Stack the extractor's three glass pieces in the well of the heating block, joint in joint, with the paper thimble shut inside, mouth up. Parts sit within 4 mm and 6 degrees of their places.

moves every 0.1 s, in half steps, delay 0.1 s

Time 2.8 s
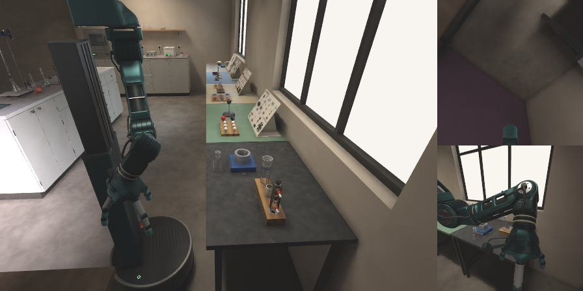C529 R433627364500600500596500529148t500416653i573542653m427542653e426586428

hold
R508506503500502497500t500506500i495497500m505497500
R518516509498504493500t500512500i490494500m510494500
R535530516496508489500i490494500m510494500
R555542523493514482500t500509500i491495500m509495500
R569550531493520480500t500506500i491495500m509495500
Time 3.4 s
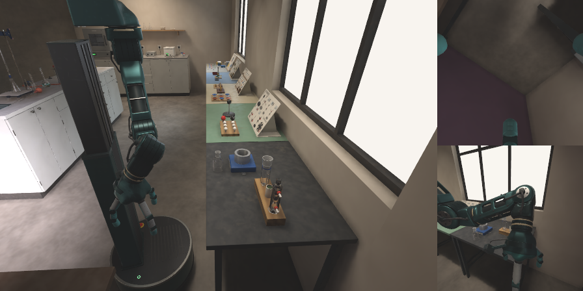C529 R439631366506600497597495524128t500427653i563536653m437536653e427588430

R580550537492524477500t500505500i491495500m509495500
R585544540493526472500t500505500i491495500m509495500
R585536543493526472500t500507500i497498500m503498500
R584530545495528474500t500508500i497498500m503498500
R583524546496528475500t500499500i496498500m504498500
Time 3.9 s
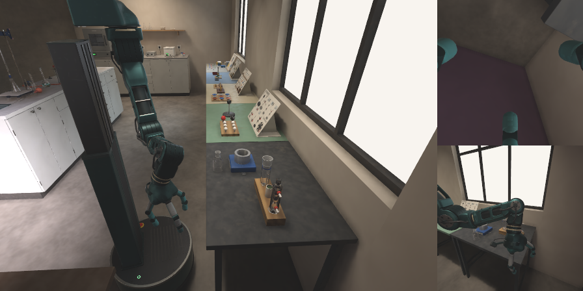C529 R462643376527595486596473502106t500437653i552530653m448530653e429593440

R579518548499528477500t500507500i484491499m516491499
R578516553501530478500t500501500i499500500m501500500
R575510556502532477500t500507500i496498500m504498500
R573508559504532478500t500500499i507504500m493504500
R569504561505532479500
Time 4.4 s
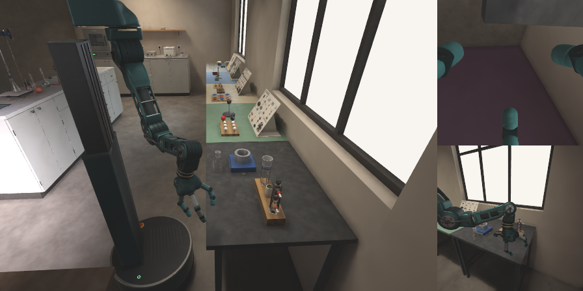C529 R484648390541588476585454476092t500443653i546526653m454526653e432597449

R564502568508532483500
R562500574509532484500t500499500
R559500578512532484500
R552500584514532488500
R548498590516532489500
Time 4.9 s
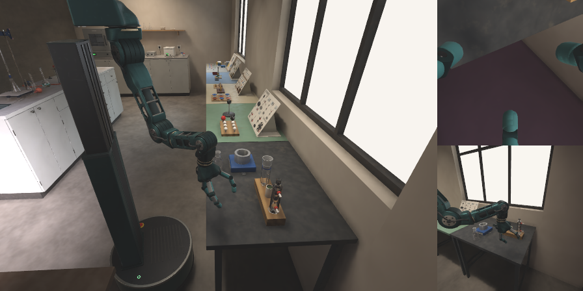C529 R502648410545584469565445448099t500441652i550529653m450529653e435599458

R541498595516532492500
R535498601519532494500
R528498603520530497500
R521498605520530500500
R512498608522528501500
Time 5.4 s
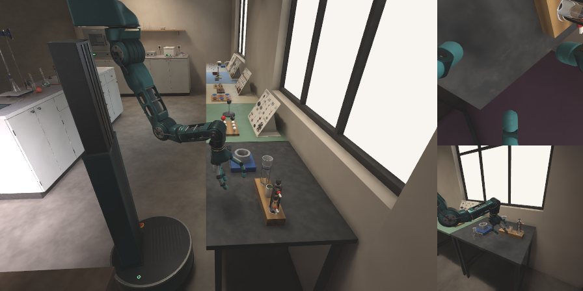C529 R512648438540587469543453423099t500441652i550529653m450529653e437601467

R505498608522526504500
R497498608521526508500
R493498607521524508500
R486498606520522510500
R479498606520522513500
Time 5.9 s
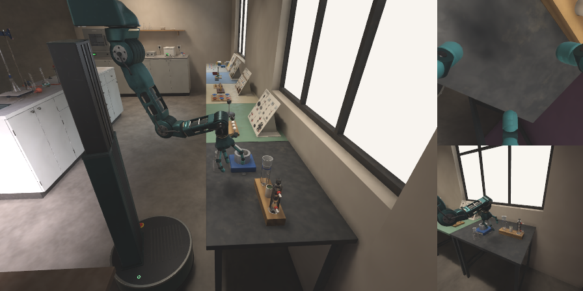C529 R511647468528594478524471407099t500441652i550529653m450529653e436602475

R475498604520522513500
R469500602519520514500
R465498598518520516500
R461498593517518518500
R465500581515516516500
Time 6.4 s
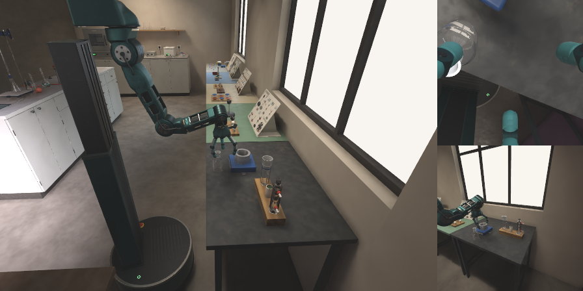C529 R503647497511599491507490401099t500441652i550529653m450529653e434603482

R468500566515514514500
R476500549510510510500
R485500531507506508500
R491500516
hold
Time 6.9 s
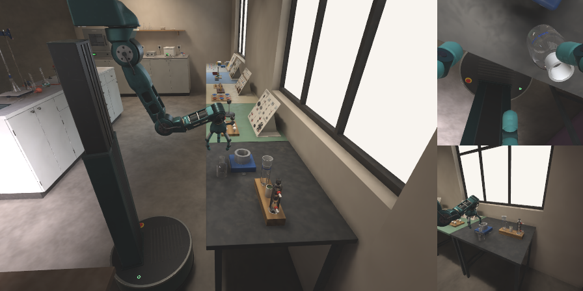C529 R496647511500600499497499400099t500441652i550529653m450529653e432604485

hold
R502500497
R506500485500504500500
R514500471500506500500
R521500451500510500500
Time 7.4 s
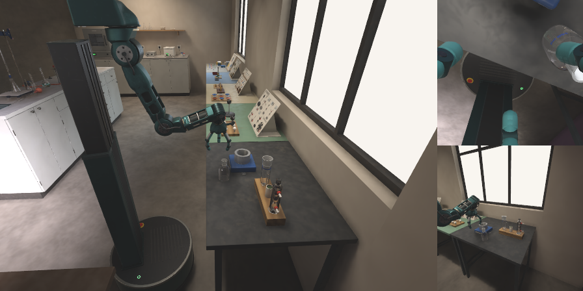C529 R497647509500600500496500400099t500441652i550529653m450529653e432604485

R528500436500512500500
R529500434500512500500
R525498443500512500500
R515498459
R509498474498504499500
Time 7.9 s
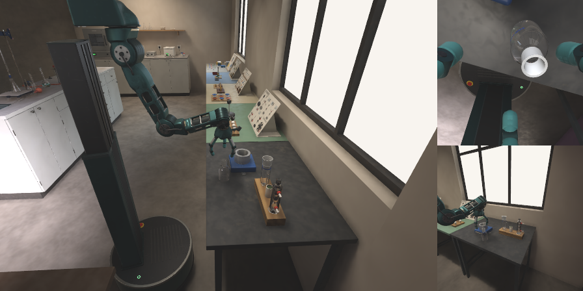C529 R503647494500600501485500401099t500441652i550529653m450529653e436602480

R504500488
hold
hold
hold
R502510491t500507500i495497500m505497500
R503520482t500512500i490495500m510494500
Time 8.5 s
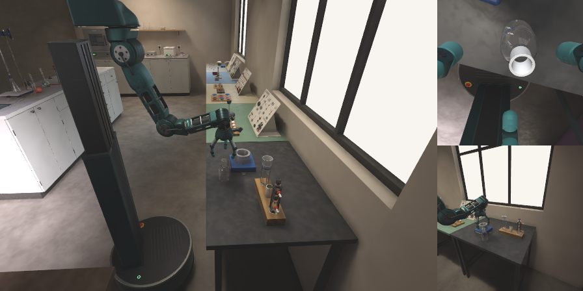C529 R504647491500600500484500401099t500441652i550529653m450529653e437602479

R504530481t500512500i490494500m510494500
R502536487t500512500i490494500m510494500
R500536493t500511500i490494500m510494500
R500530497t500511500i489494500m511494500
R500520500t500512500i489494500m511494500
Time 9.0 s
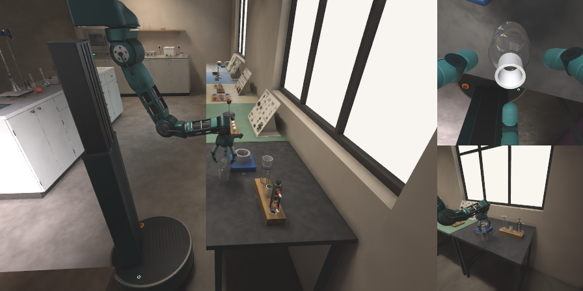C529 R505655488500600500484500401069t500458652i537522653m463521653e437602478

R500514500t500512500i489494500m511494500
Rt500512500i489494500m511494500
hold
Rt500506498i491495497m509495497
Rt500501500i498499500m502499500
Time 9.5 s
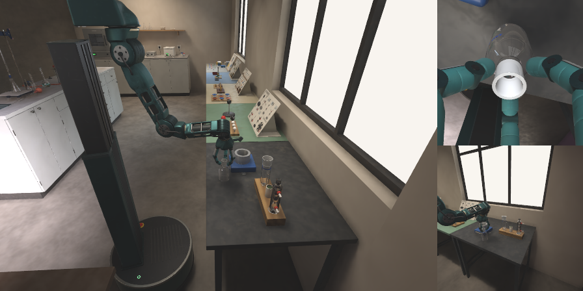C529 R505658487500600500484500401034t500475652i522513653m478513653e436602478

Rt500503499i496498498m504498498
Rt500508498i491495496m510494496
Rt500511496i487492494m514492494
R502498501t500511495i486492493m514492493
R502486501
R500470500t500509496i488493494m512493494
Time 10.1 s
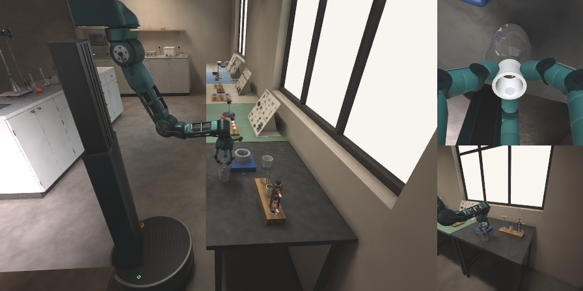C529 R505658488500600500484500401024t500479652i517510651m482510652e436602478

R500450503t500508497i489494495
R505432506
R515420516t500510496i487493494m513492493
R526416529t500511495i486492493m514492492
R539426544m515491492
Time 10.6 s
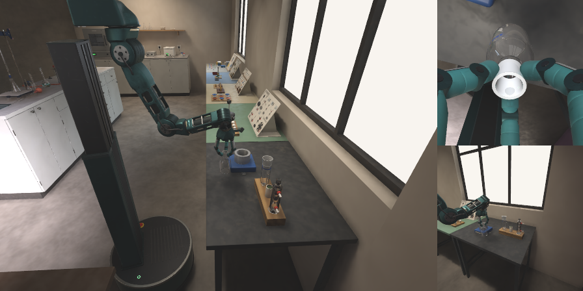C529 R506643489500600500484500401024t500479652i517510651m482510652e439601478

R553444557m514492493
R560466567
R563482569
R562496568
R556502562
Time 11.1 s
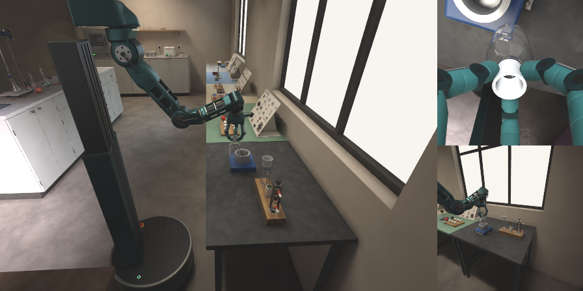C529 R521630505500600499484499401024t500479651i517510651m483510651e455592484

R546504552
R537502540
R525502526
R515500516
R507500508
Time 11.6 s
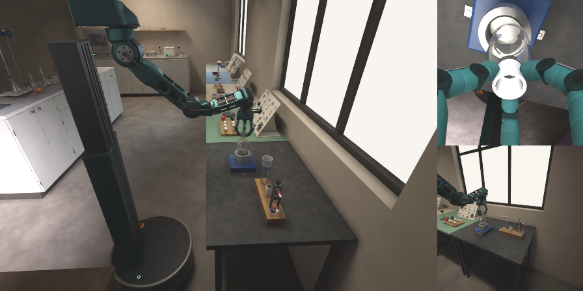C529 R532631518499600499484499401024t500479651i517510651m483510651e465583491

hold
hold
R495510504
R491522506
R492534504
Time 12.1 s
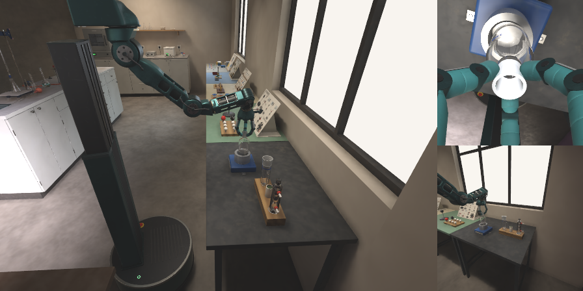C529 R533632519500600500484500401024t500479651i517510651m483510651e465582491

R497540500
R500540500
R500538500
R500532500
R498526499
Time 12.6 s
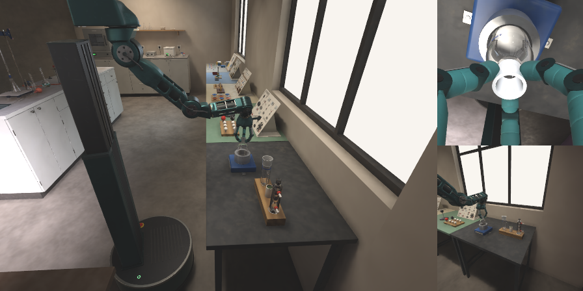C529 R532643520500600500484500401024t500479651i517510651m482510651e464584491

R500518500
R500512500
R500504500
hold
hold
hold
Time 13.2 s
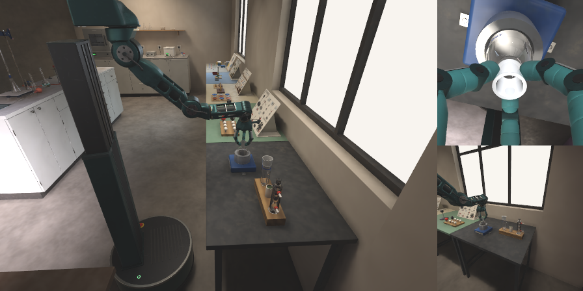C529 R532647519500600500484500401024t500479651i517510651m482510651e464583491

Rt500508496i490494495m510494495
R500500500t500503499i497498499m504498499
R500498500t500499500i501500500m499500500
R500494500t500499500i501501500m499501500
R500488500t500498500i501501500m498501500
R500476500t500498500i502501500
R500454500t500494500i505503500m495503500
R500436500t500493500i507504500m493504500
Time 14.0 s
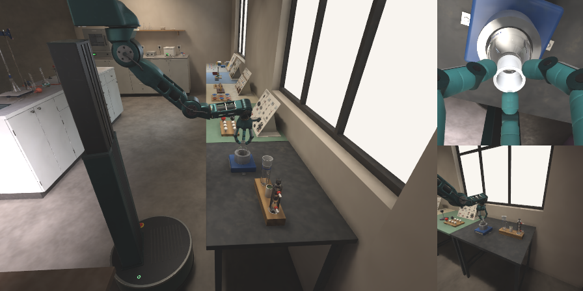C529 R532643519500600500484500401031t500476652i520512652m480512652e464584491

R500426500
R500424500i504502501
R500432500t500499501
R500446500
R500464500
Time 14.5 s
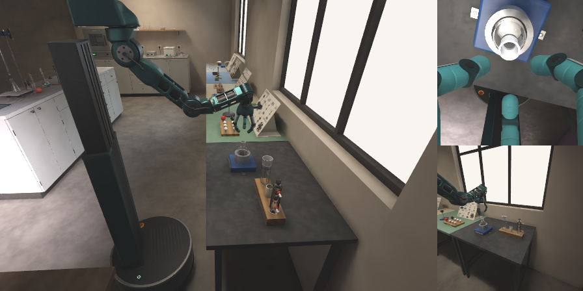C529 R532624519501600500484500401045t500469652i527515653m473516652e465582491

R500478500
R500488500
hold
hold
hold
B500500498
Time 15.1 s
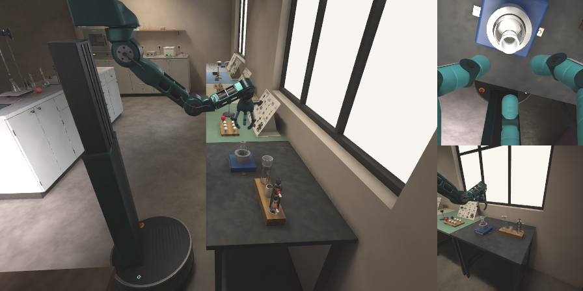C529 R532620519500600500484500401046t500469653i527515653m473516652e467581492

B500500492
B500500483
R500500500 B500500474
R501500498 B500500466
B500500459
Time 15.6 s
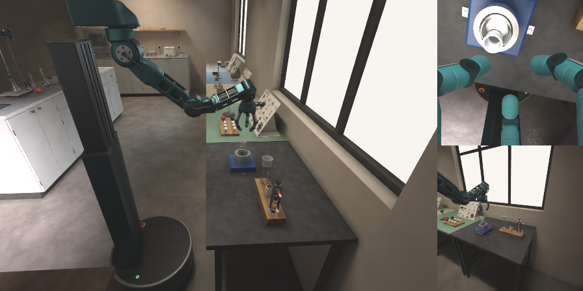C529 R534620511500600500478500402046t500469653i527515653m473516652e468581488

R500500497 B500500452
B500500445
R500500497 B500500438
B500500433
B500500428
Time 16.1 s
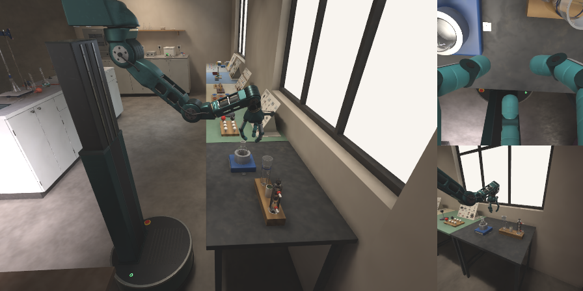C529 R539620479500600500459500409046t500469653i527515653m473516652e468581472

B500500425
B500500422
B500500420
B500500418
B500500418
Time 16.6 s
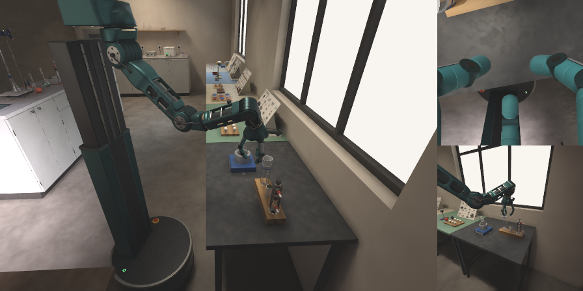C529 R533620435500600500434500425046t500469653i527515653m473516652e464581448

B500500419
B500500420
B500500423
B500500427
B500500431
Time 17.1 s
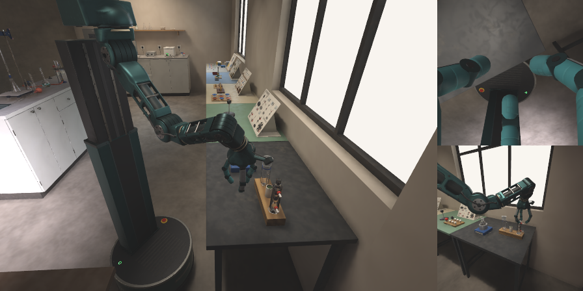C529 R514620392500600500415500448046t500469653i527515653m473516652e452581426

B500500436
B500500442
B500500449
B500500456
R502500501 B500500464
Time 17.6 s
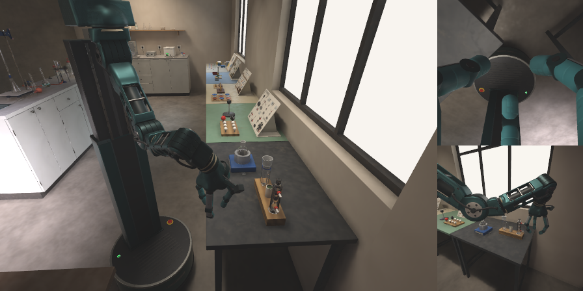C529 R492620366500600500405500468046t500469653i527515653m473516652e439581412

B500500472
B500500481
R502500501 B500500489
R503500502 B502500496
B512500500
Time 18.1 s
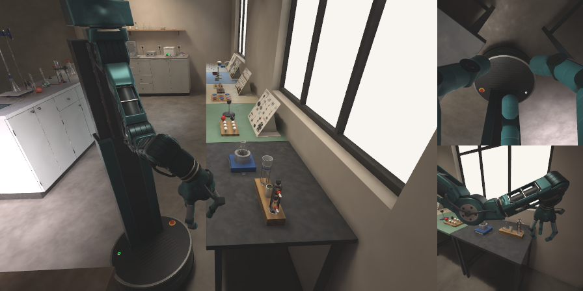C529 R483620358500600500403500476046t500469653i527515653m473516652e432581407

R502500501 B526500501
B540500501
B550500501
B556500500
B557500500
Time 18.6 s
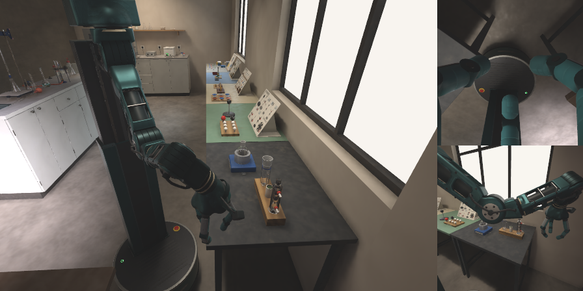C529 R496620344500600500403500476046t500469653i527515653m473516652e443581395

B555500500
B548500500
B536500500
B521500500
hold
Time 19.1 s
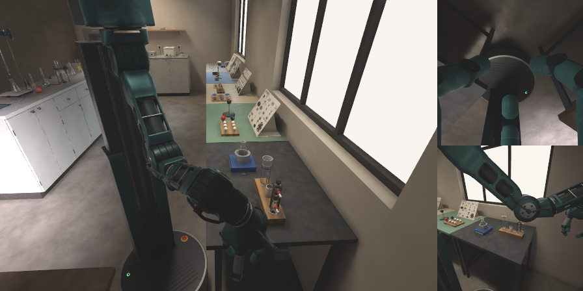C529 R513620323500600500403500476046t500469653i527515653m473516652e460581374

hold
R506494519498496499500 B500500500
R524500528500494500500
R549506539500490500500
R562508554500484500500
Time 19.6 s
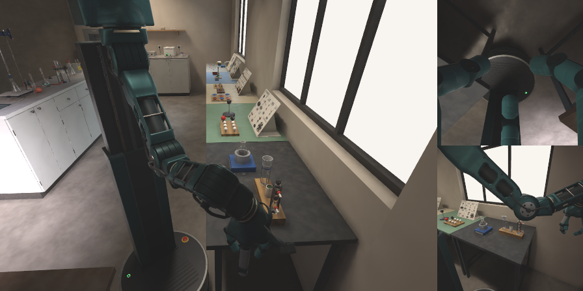C529 R516620327500600500404500473046t500469653i527515653m473516652e463581374

R568506573500482500500
R567504584500480500500
R564502592500480500500
R561504592500480500500
R559506591501478498500
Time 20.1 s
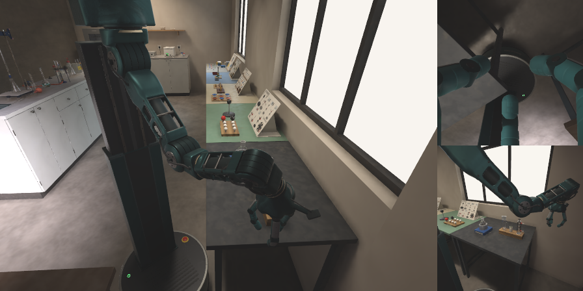C529 R535621349500600499410499456046t500469653i527515653m473516652e472582383

R555508593501478498500
R549508599500480500500
R544506602500480500500
R540504604501480498500
R535504603501480498500
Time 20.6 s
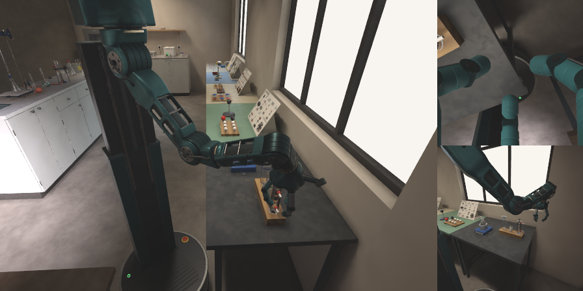C529 R549623376500600499421499439046t500469653i527515653m473516652e479584395

R530506604500480500500
R526506606500480500500
R519506609501478498500
R513506610501478498500
R509506609502480501500
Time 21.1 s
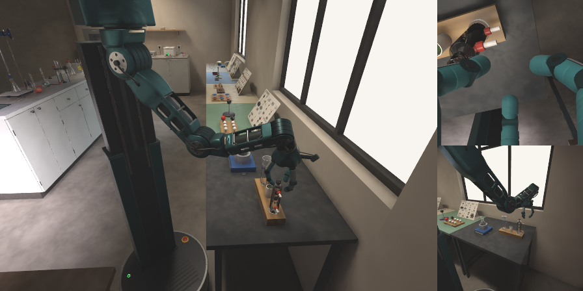C529 R556625405500600499435500424046t500469653i527515653m473516652e483586408

R506506609502480501500
R501506606501480498500
R495506601501482498500
R491504586500484500500
R492504568500486500500
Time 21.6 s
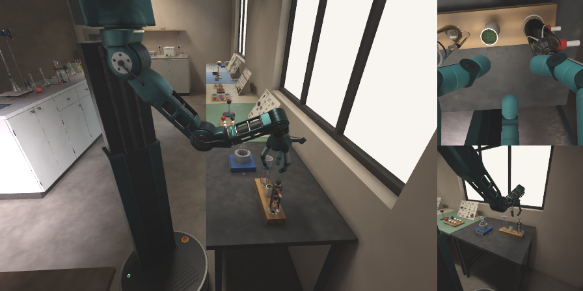C529 R557626434501600499450500414046t500469653i527515653m473516652e484587421

R494502545
R494502528502494501500
R498500513
hold
hold
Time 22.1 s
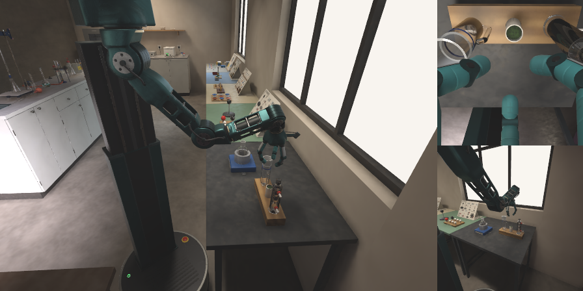C529 R555627443500600499456499410046t500469653i527515653m473516652e484587426

hold
R505512494
R508526489
R508546489
R506564492
R502576497
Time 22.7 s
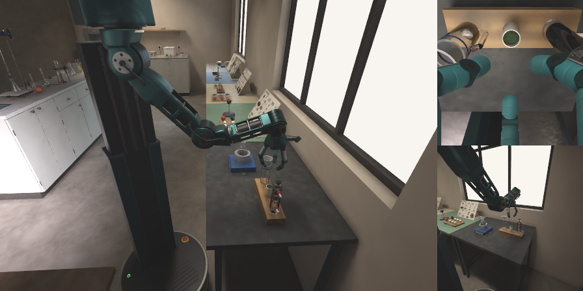C529 R557633442500600500456500410046t500469653i527515653m473516652e484587426

R500576500
R500570500
R500562500
R500554500
R500546500
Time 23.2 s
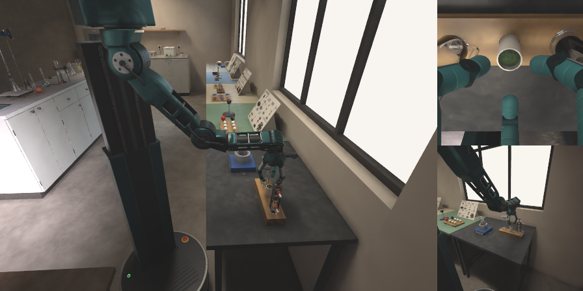C529 R557652441500600499456499410046t500469653i527515653m473516652e484587425

R500536500
R500530500
R500522500
R500514500
hold
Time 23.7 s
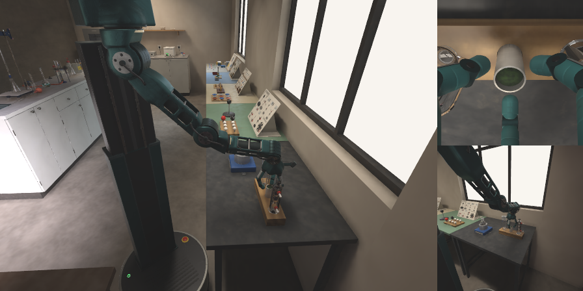C529 R557662441500600499456499410046t500469653i527515653m473516652e486585425

hold
hold
hold
Rt500506500i495497500m504498501
Rm508495501
Rt500506500m504498500
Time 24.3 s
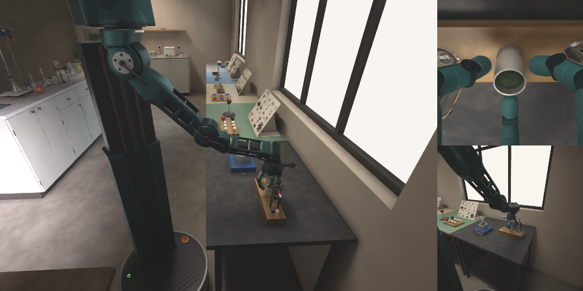C529 R557663441500600499456500410041t500472653i525514653m474515653e486585425

Rt500505500i495497500m505497500
Rt500506498i494496498m506497497
Rt500502500i498499500m503499500
R500492500t500503499i497498499m504498499
R500478500t500506498i493496497m507496497
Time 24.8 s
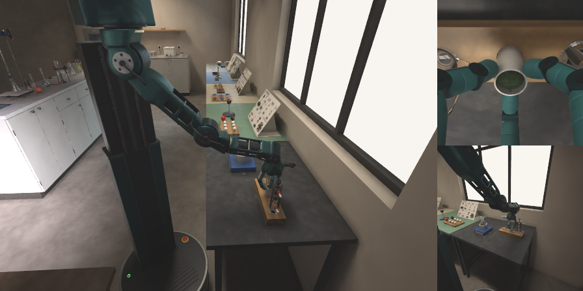C529 R557663441500600500456500410030t500477653i520512653m480512653e486585425

R500454500t500507497i491495496m509495496
R500430500t500505498i493496497m507496497
R497412500i495497498m505497498
R498398499500500500500t500504499
R500394500
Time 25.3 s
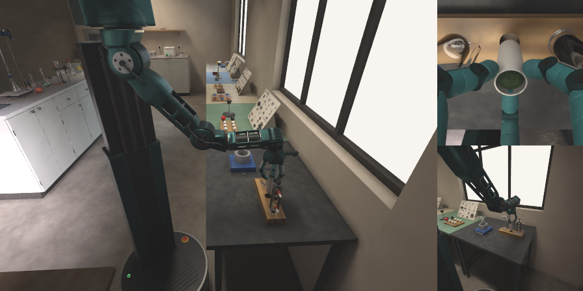C529 R557645441501600500456500410028t500478652i520511652m481511652e483588425

R500392500m504498498
R499392504t500503498i496497498
R499394514
R498410536t500503499i497498499m503498499
R496436562t500505499i494497498m505497498
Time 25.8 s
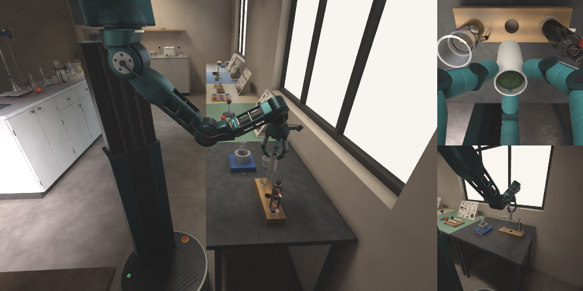C529 R557616443501600500456500410029t500478652i520511652m480511652e487585426

R496466576t500507498i492495497m508495497
R495488574i492495496
R495498556t500505498i493496497m507496497
R498502536t500504498i494496498m505497498
R498502519i496497498m504498498
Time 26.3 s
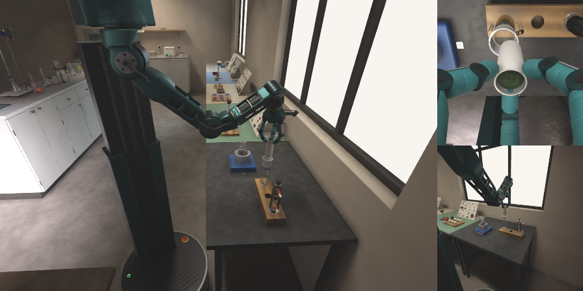C529 R556610461500600499456500410028t500478653i520511652m481511652e489581435

Rt500503498
Rt500503499i496497498
Rt500504498i495496497m505497498
Rt500506498i492495497m507496497
R500508500t500507497i491495496m508495497
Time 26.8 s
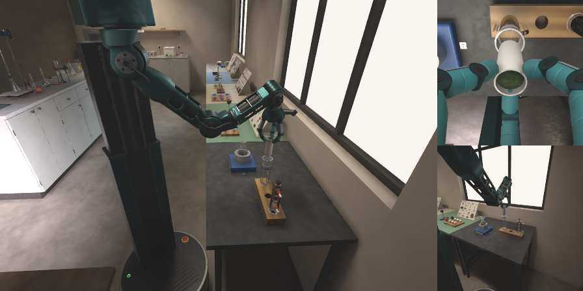C529 R556610462500600500456500410028t500478652i520511652m480511652e489581436

R502524501t500507497i491494496m509495496
R502542501
R500558500
R498562499
R498558499
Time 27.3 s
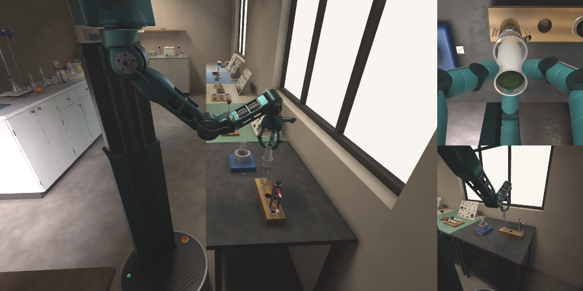C529 R556620462500600499456500410027t500478652i519511652m481511652e487584436

R500550500
R500542500
R500530500
R500520500
R500512500
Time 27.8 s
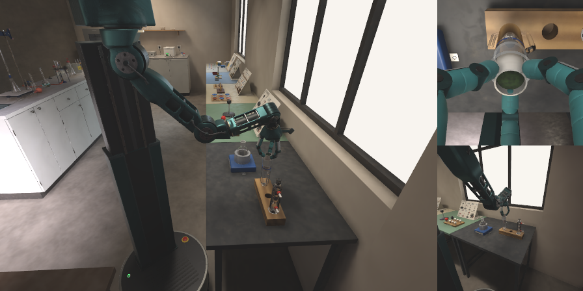C529 R556632462500600500456500410027t500478652i519511652m481511652e484586435

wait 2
R498500499
hold
Rt500503499i495497498m504498498
Rt500499500i499500500m501500500
Ri501500500m499500500
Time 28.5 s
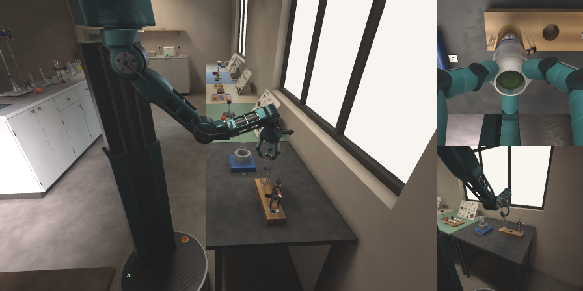C529 R556633462500600500456500410028t500478652i520511652m480511652e484587435

Rt500499500i502501500m499501500
Rt500498500i502501500m498501500
Rt500497500i502501500m497501500
Rt500491500i507504500m493504500
Rt500487500i511507500m488507500
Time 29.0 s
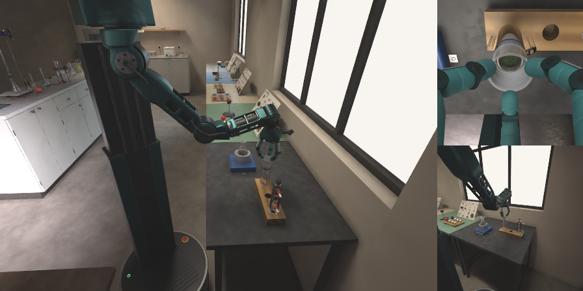C529 R556633462500600500456500410035t500475652i522513652m478513652e484587435

Rt500488500
hold
hold
hold
R500506500
R500514500
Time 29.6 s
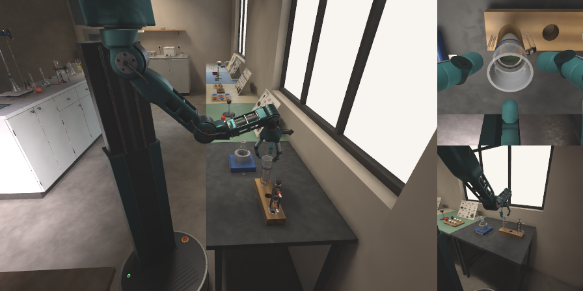C529 R556633462500600500456500410060t500461652i533519652m467519652e484587435

R500522500
R500528500
R500528497
R500520497
R500512500
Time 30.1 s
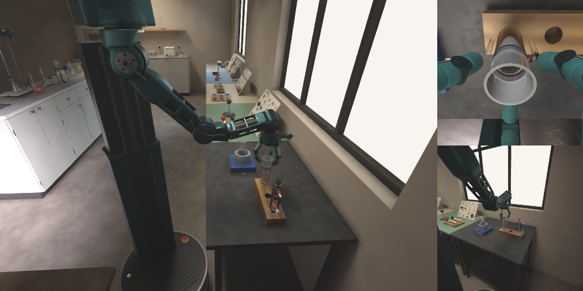C529 R556639462500600500456500410061t500461652i533519652m466519652e483587435

hold
R500500500
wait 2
Rt500505500i496498500m504497500
Rt500510500m509495500
Ri496498500
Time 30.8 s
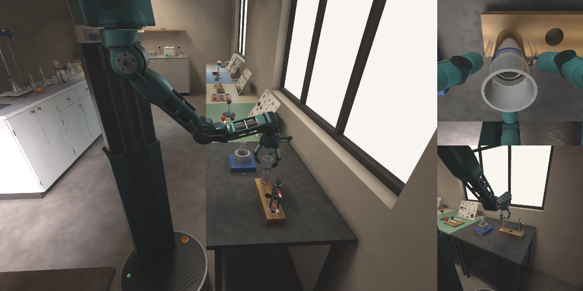C529 R556641462500600500456500410059t500462652i533519652m467519652e483587435

Rt500504500i496498500m504498500
Rt500502500i496498500m502499500
Rt500499500i496498500m499500500
Rt500506499i494497498m507496498
Rt500511496i488493495m514492494
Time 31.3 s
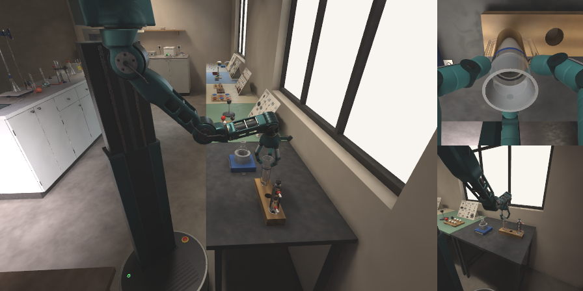C529 R556641462500600500456500410045t500470652i527515652m473515652e483587435

R500492500t500514495i485491493m518490492
R500478500t500511496i488493495m515491494
R500456500t500509497i490494496m513493495
R499432502i491495497m512493496
R498414506t500508497i492495497m511494496
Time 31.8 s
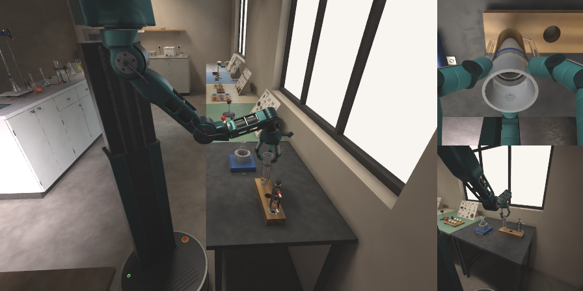C529 R556634462501600500456500410041t500472652i525514651m475515652e483587435

R497406518
R494408535i492496497
R490416557t500507497m510494496
R485432574i493496497
R481448586
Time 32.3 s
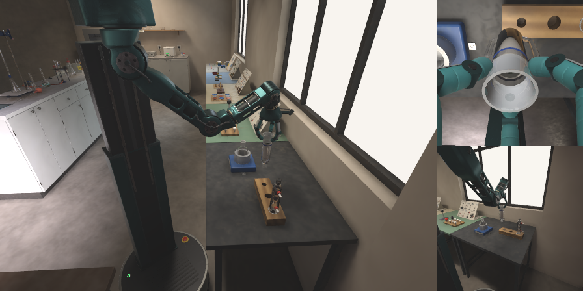C529 R554610472501600500456500410041t500471652i525514652m475515652e488582440

R475462594t500508498i492496497m511494496
R471470596t500509497i491495496m512493495
R465474594i490494496m513493495
R461476593m513493495
R454482588502500501500i491495497
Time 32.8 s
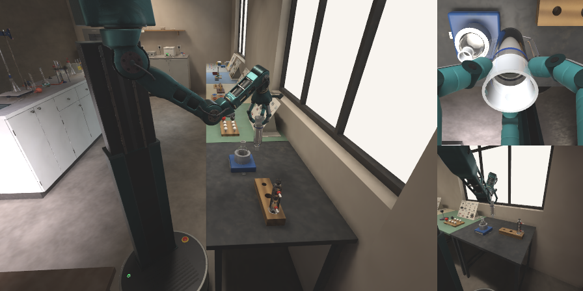C529 R547601497500600499456500410041t500472652i525514651m475515652e488576454

R452488581m512493495
R453494570
R457498555
R466500539
R478500523
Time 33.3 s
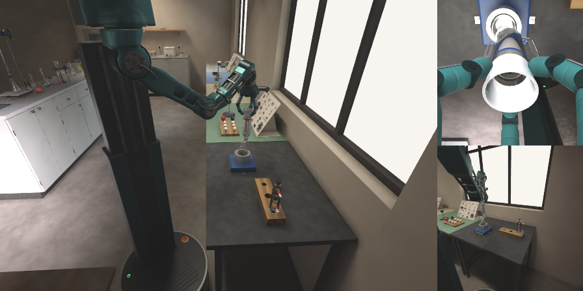C529 R535599517500600500456500410041t500472652i525514651m475515652e482575466

R488500513
hold
hold
Rt500508497i491495497m512494495
R498498499
R498502499
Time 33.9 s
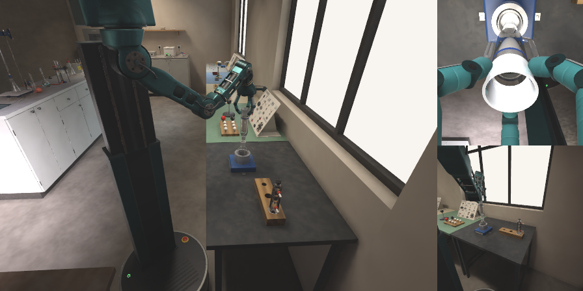C529 R532599520500600500455500410041t500472652i525514651m475514652e480575468

R498512499m512494496
R500520497
R501522498
R500522500
R497522500
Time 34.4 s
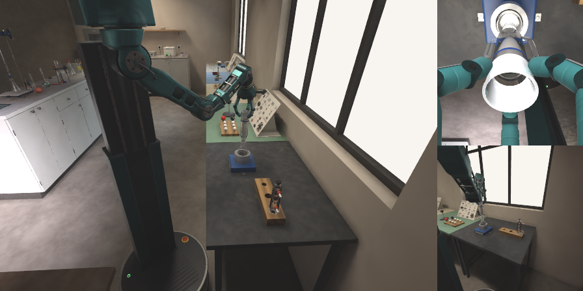C529 R532604519500600500455500410041t500472652i525514651m475515652e479577467

R497520500
R497518500
R500514500
R500510500i492496497m512494495
R498506499
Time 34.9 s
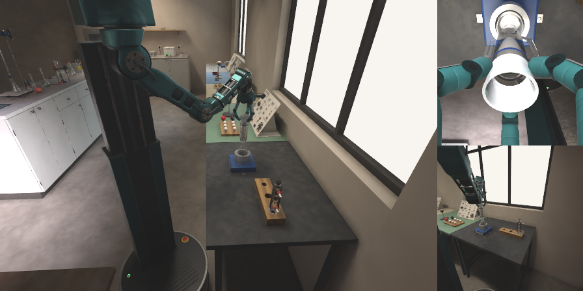C529 R532609520500600500456500410041t500472652i525514651m475515652e478579466

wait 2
R500500500
Ri491496497m512494495
Rt500504499i496498499m506497498
R500498500t500501500i499500500m500500501
Rt500499500i501501500m499500500
R500496500t500498500i501501500m499501500
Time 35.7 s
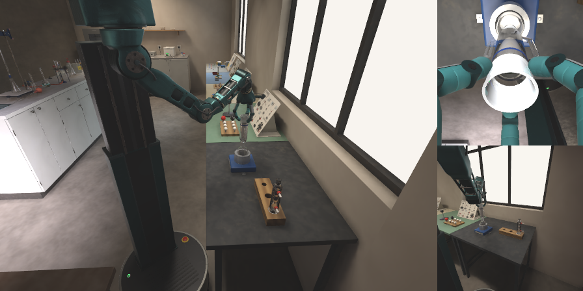C529 R532609520500600500456500410042t500471652i525515652m474515652e478579466

R500488500t500498500i502501500m499501500
R500476500t500497500i502501500m498501500
R506462492t500492500i508504500m493504500
R517446478t500486500i512507500m488507500
R535452456t500482500i516509500m484509500
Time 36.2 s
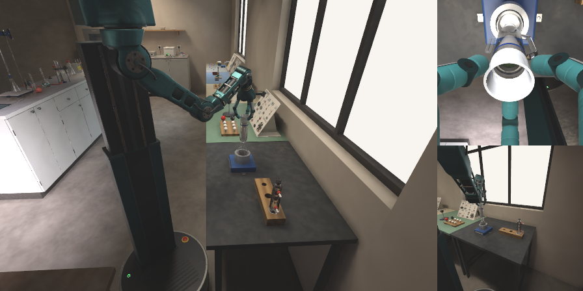C529 R532604519500600500455500410050t500466652i529517652m471517653e479577466

R554478431500496500500t500481500i517510500m483510500
R564498413500494500500t500481500i518510500m483510500
R563508405500492500500t500482500i517510500m483510500
R556514405500492500500t500486500i513508500m487508499
R550520403500492500500
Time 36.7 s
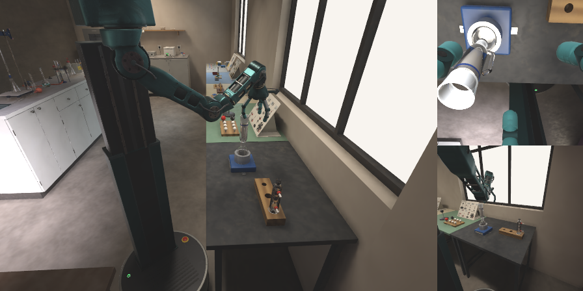C529 R546599500500600500459500409106t500438653i553531652m447530653e488574457

R543526402500492500500
R537530400500492500500
R531536398500490500500
R528538399498490499500
R523536398498492499500
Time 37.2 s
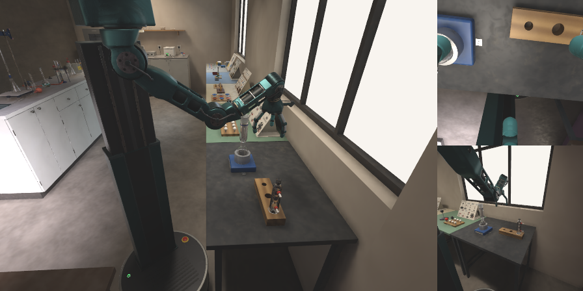C529 R558606473500600501467501406123t500430653i561535652m440535652e493576441

R519536397500492500500
R512538397500492500500
R507538396500492500500
R506538398499492502500
R502536400499492502500
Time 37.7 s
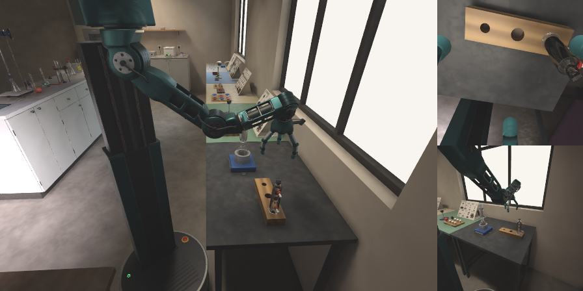C529 R562617444500600501475501403123t500430653i561535652m439535652e494577426

R498532412498492499500
R495528426498494499500
R495520446500496500500
R496512465
R497506480
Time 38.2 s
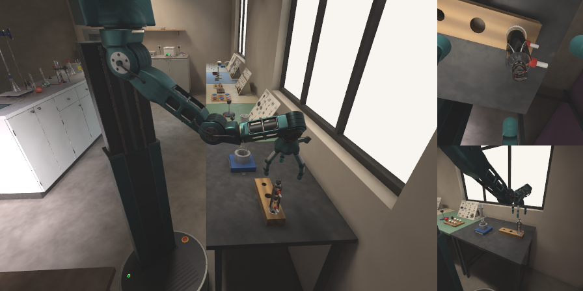C529 R562625422500600501481501402123t500430653i561535652m439535652e493576415

hold
hold
R500500500
hold
R496506499t500509500i495497500m506496500
R490516497t500514500i490494500m511494500
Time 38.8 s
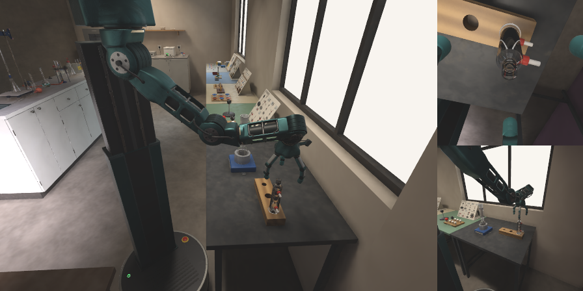C529 R561626419500600500481500402123t500430653i561535652m440535652e493577413

R486532495t500513500i489494500m512493500
R486550495500498500500i489494500m512493501
R490560497i489494500m511493501
R498560499t500502500i489494500m511494500
R500554500t500505500i490494500m510494500
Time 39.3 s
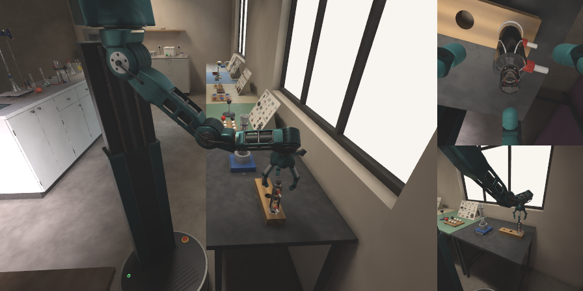C529 R558638419500600500482500402089t500444653i545526652m456525653e490580413

R500546500t500507500i490494500m510494500
R500538500t500510500i490494500m510494500
R500530500t500512500i490494500m511494500
R500524500t500512500i490494500m511494500
R500518500t500512500i490494500m509495500
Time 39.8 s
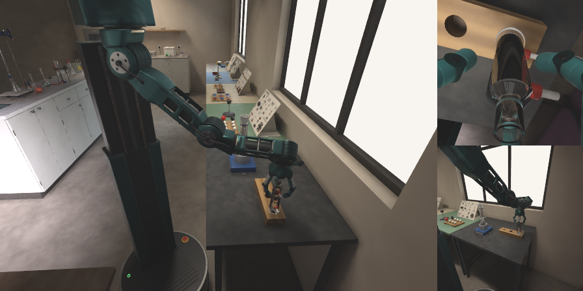C529 R558649419500600500482500402058t500457653i531518652m471517653e491579413

R500510500t500512500i496498500m505497500
Rt500512500i496497500m503498500
Rt500502499i497498499m504498498
Rt500505497i488493495m513493494
Rt500505496i486492493m515491493
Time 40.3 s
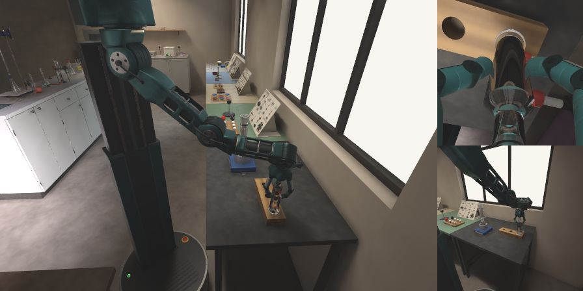C529 R558651419500600500482500402038t500471652i523513652m478513652e492578413

Rt500505498i490494496m511494496
Rt500510496i485492493m515491492
R500490500t500514495i480489490m520488489
R500476500t500517493i478487487m523486486
R500452500t500518492i476486485m526485484
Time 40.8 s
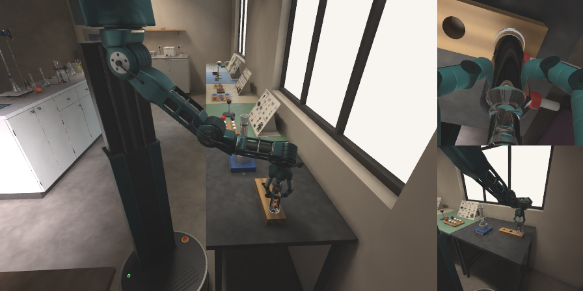C529 R558650418500600500482500402033t500472651i520512651m480511651e492578413

R499428502m525485484
R499410504
R500398510i477486486
R502392517i477486486
R504394528
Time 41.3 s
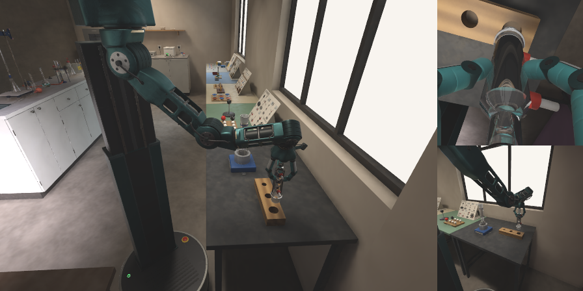C529 R558627420501600500482500402032t500472651i520512651m481511651e490580414

R506398539
R505404551
R505410561
R504418572
R502428581500498500500
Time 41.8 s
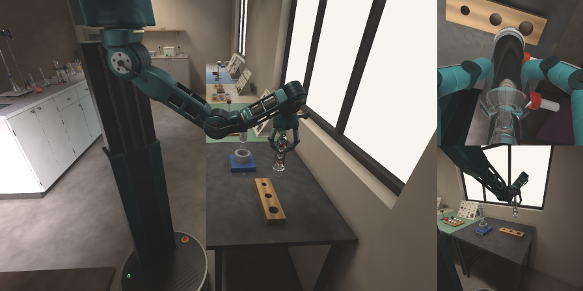C529 R560601433500600500482500402032t500472651i520512651m481511651e496573419

R499436589i477486486m525484484
R494446595i477486486m525484484
R490454597i477486486m525484484
R486458599i477486486m524484484
R483460600i477486486m524484484
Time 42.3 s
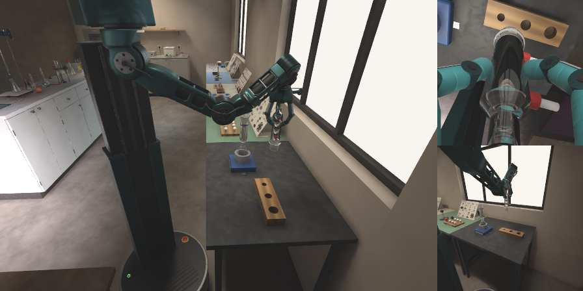C529 R559586459500600500483500402032t500472651i520512651m481511651e501566433

R478462601500498500500i477485486m524484484
R475460598i477485486m524484484
R469462596i477485486m524484484
R464462595i477485486m524484484
R460462595i477485486m524484484
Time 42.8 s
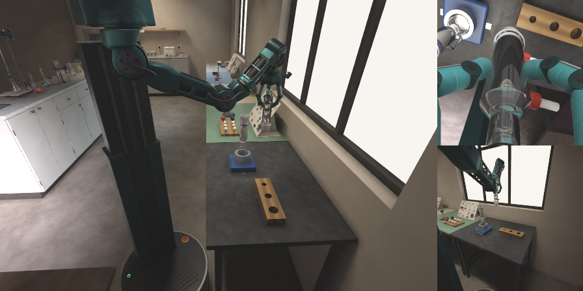C529 R552576486500600500484500401032t500472651i520512651m481511651e501560450

R456464592i477485486m524483484
R452472589i477485486m524483484
R447480585i477485486m524483484
R447490575502498501500i477485486m524483484
R453496560i477485486m524483484
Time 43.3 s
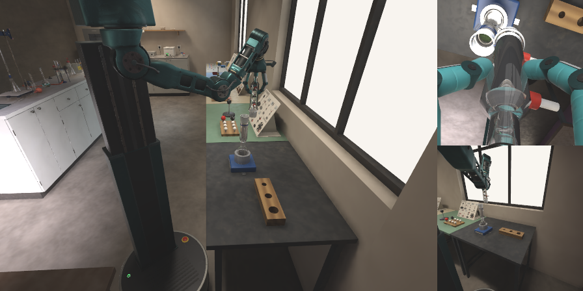C529 R539568511500600500484500401032t500472651i520512651m481511651e496555466

R465498544i478485486m524483484
R475500527i478485486m524483484
R486500512i478485487m524483484
R495500504i478485487m524483484
Ri478485487m524483484
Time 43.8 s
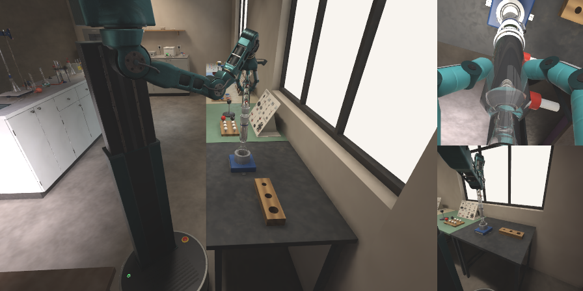C529 R532568520500600500484500401032t500472651i520512651m481511651e491556473

Ri478485487m524483484
Ri478485487m524483484
R500504497i478485487m524482484
R498514496i478485487m524482484
R498520496i478485487m524482484
R500522497498500499500i478485487m524482484
R500524497i478484487m524482484
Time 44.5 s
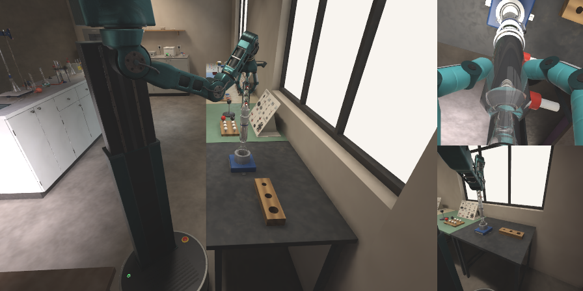C529 R532571519500600500484500401032t500472651i520512651m481511651e490558472

R500526500i478484487m524482484
R500524500i478484487m524482484
R500522500i478484487m524482484
R500516500t500517493i478484486m523482484
R500510500i478484486m523482484
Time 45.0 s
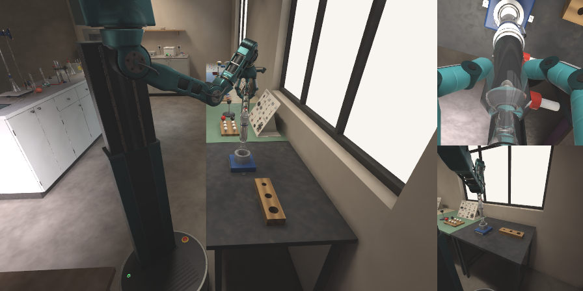C529 R532578519500600499484500401032t500472651i520512651m481511651e488562471

R498506499i478484486m523482484
Ri479484487m523482484
Ri479484487m523482484
Ri479484487m523482484
Ri479484487m523482484
Rt500509497i489492494m512490493
Rt500499500i499500500m501500500
R500498500i501500500m499500500
R500496500t500499500i501501500m499501500
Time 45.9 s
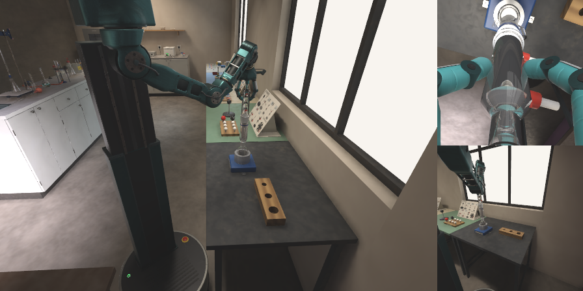C529 R532580519500600500484500401035t500471651i521512652m480512651e488563471

R500490500t500498500i501501500m499501500
R500480500t500498500i502501500m498501500
R498460499t500490500i510506500m488507500
R498436499t500485501i515509500m484509500
R502418497t500481501i519511500m481511500
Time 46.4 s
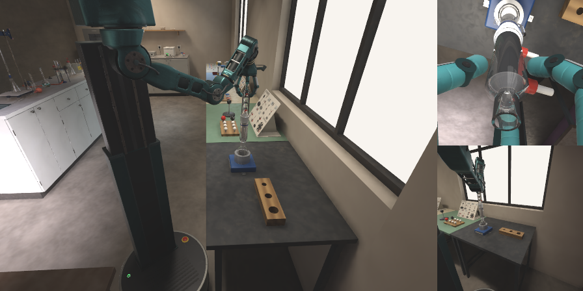C529 R532573519500600500484500401049t500464651i527515652m473516652e489560472

R506406495t500480501i519511501m482510501
R522420477t500484501i515509501m485509501
R547454450t500492500
R563482432t500499500
R564494428t500501500
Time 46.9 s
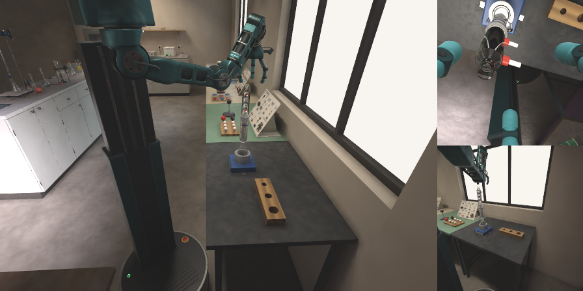C529 R539555512500600499484499401099t500441653i549528653m450529653e497545471

R557498433
R543500445
R529500461
R516500475
R509500484
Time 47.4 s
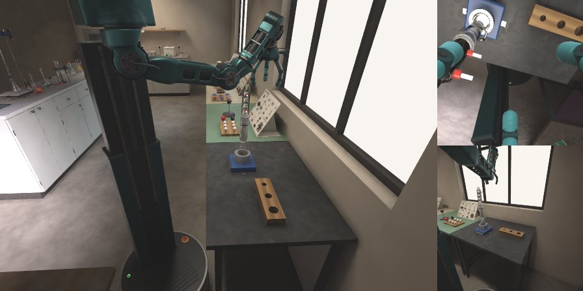C529 R551554497500600500484500401100t500441653i550529653m450529653e504542460

hold
hold
hold
hold
hold
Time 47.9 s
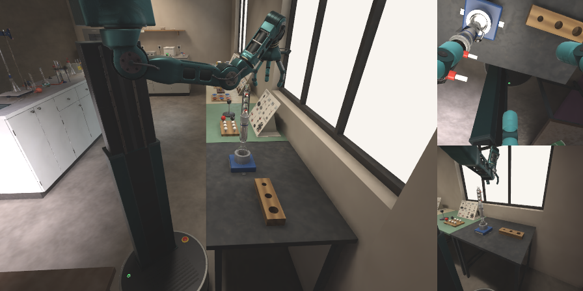C529 R552554495500600500484500401100t500441653i550529653m450529653e505541459

hold
hold
hold
hold
hold
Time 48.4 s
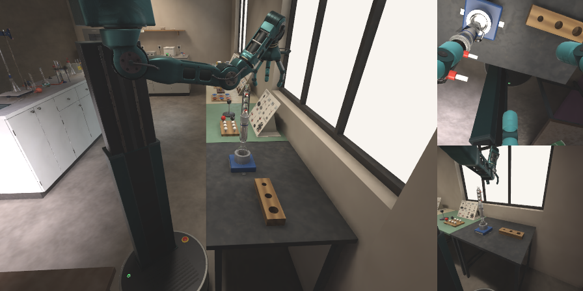C529 R552554495500600500484500401100t500441653i550529653m450529653e504541459

done
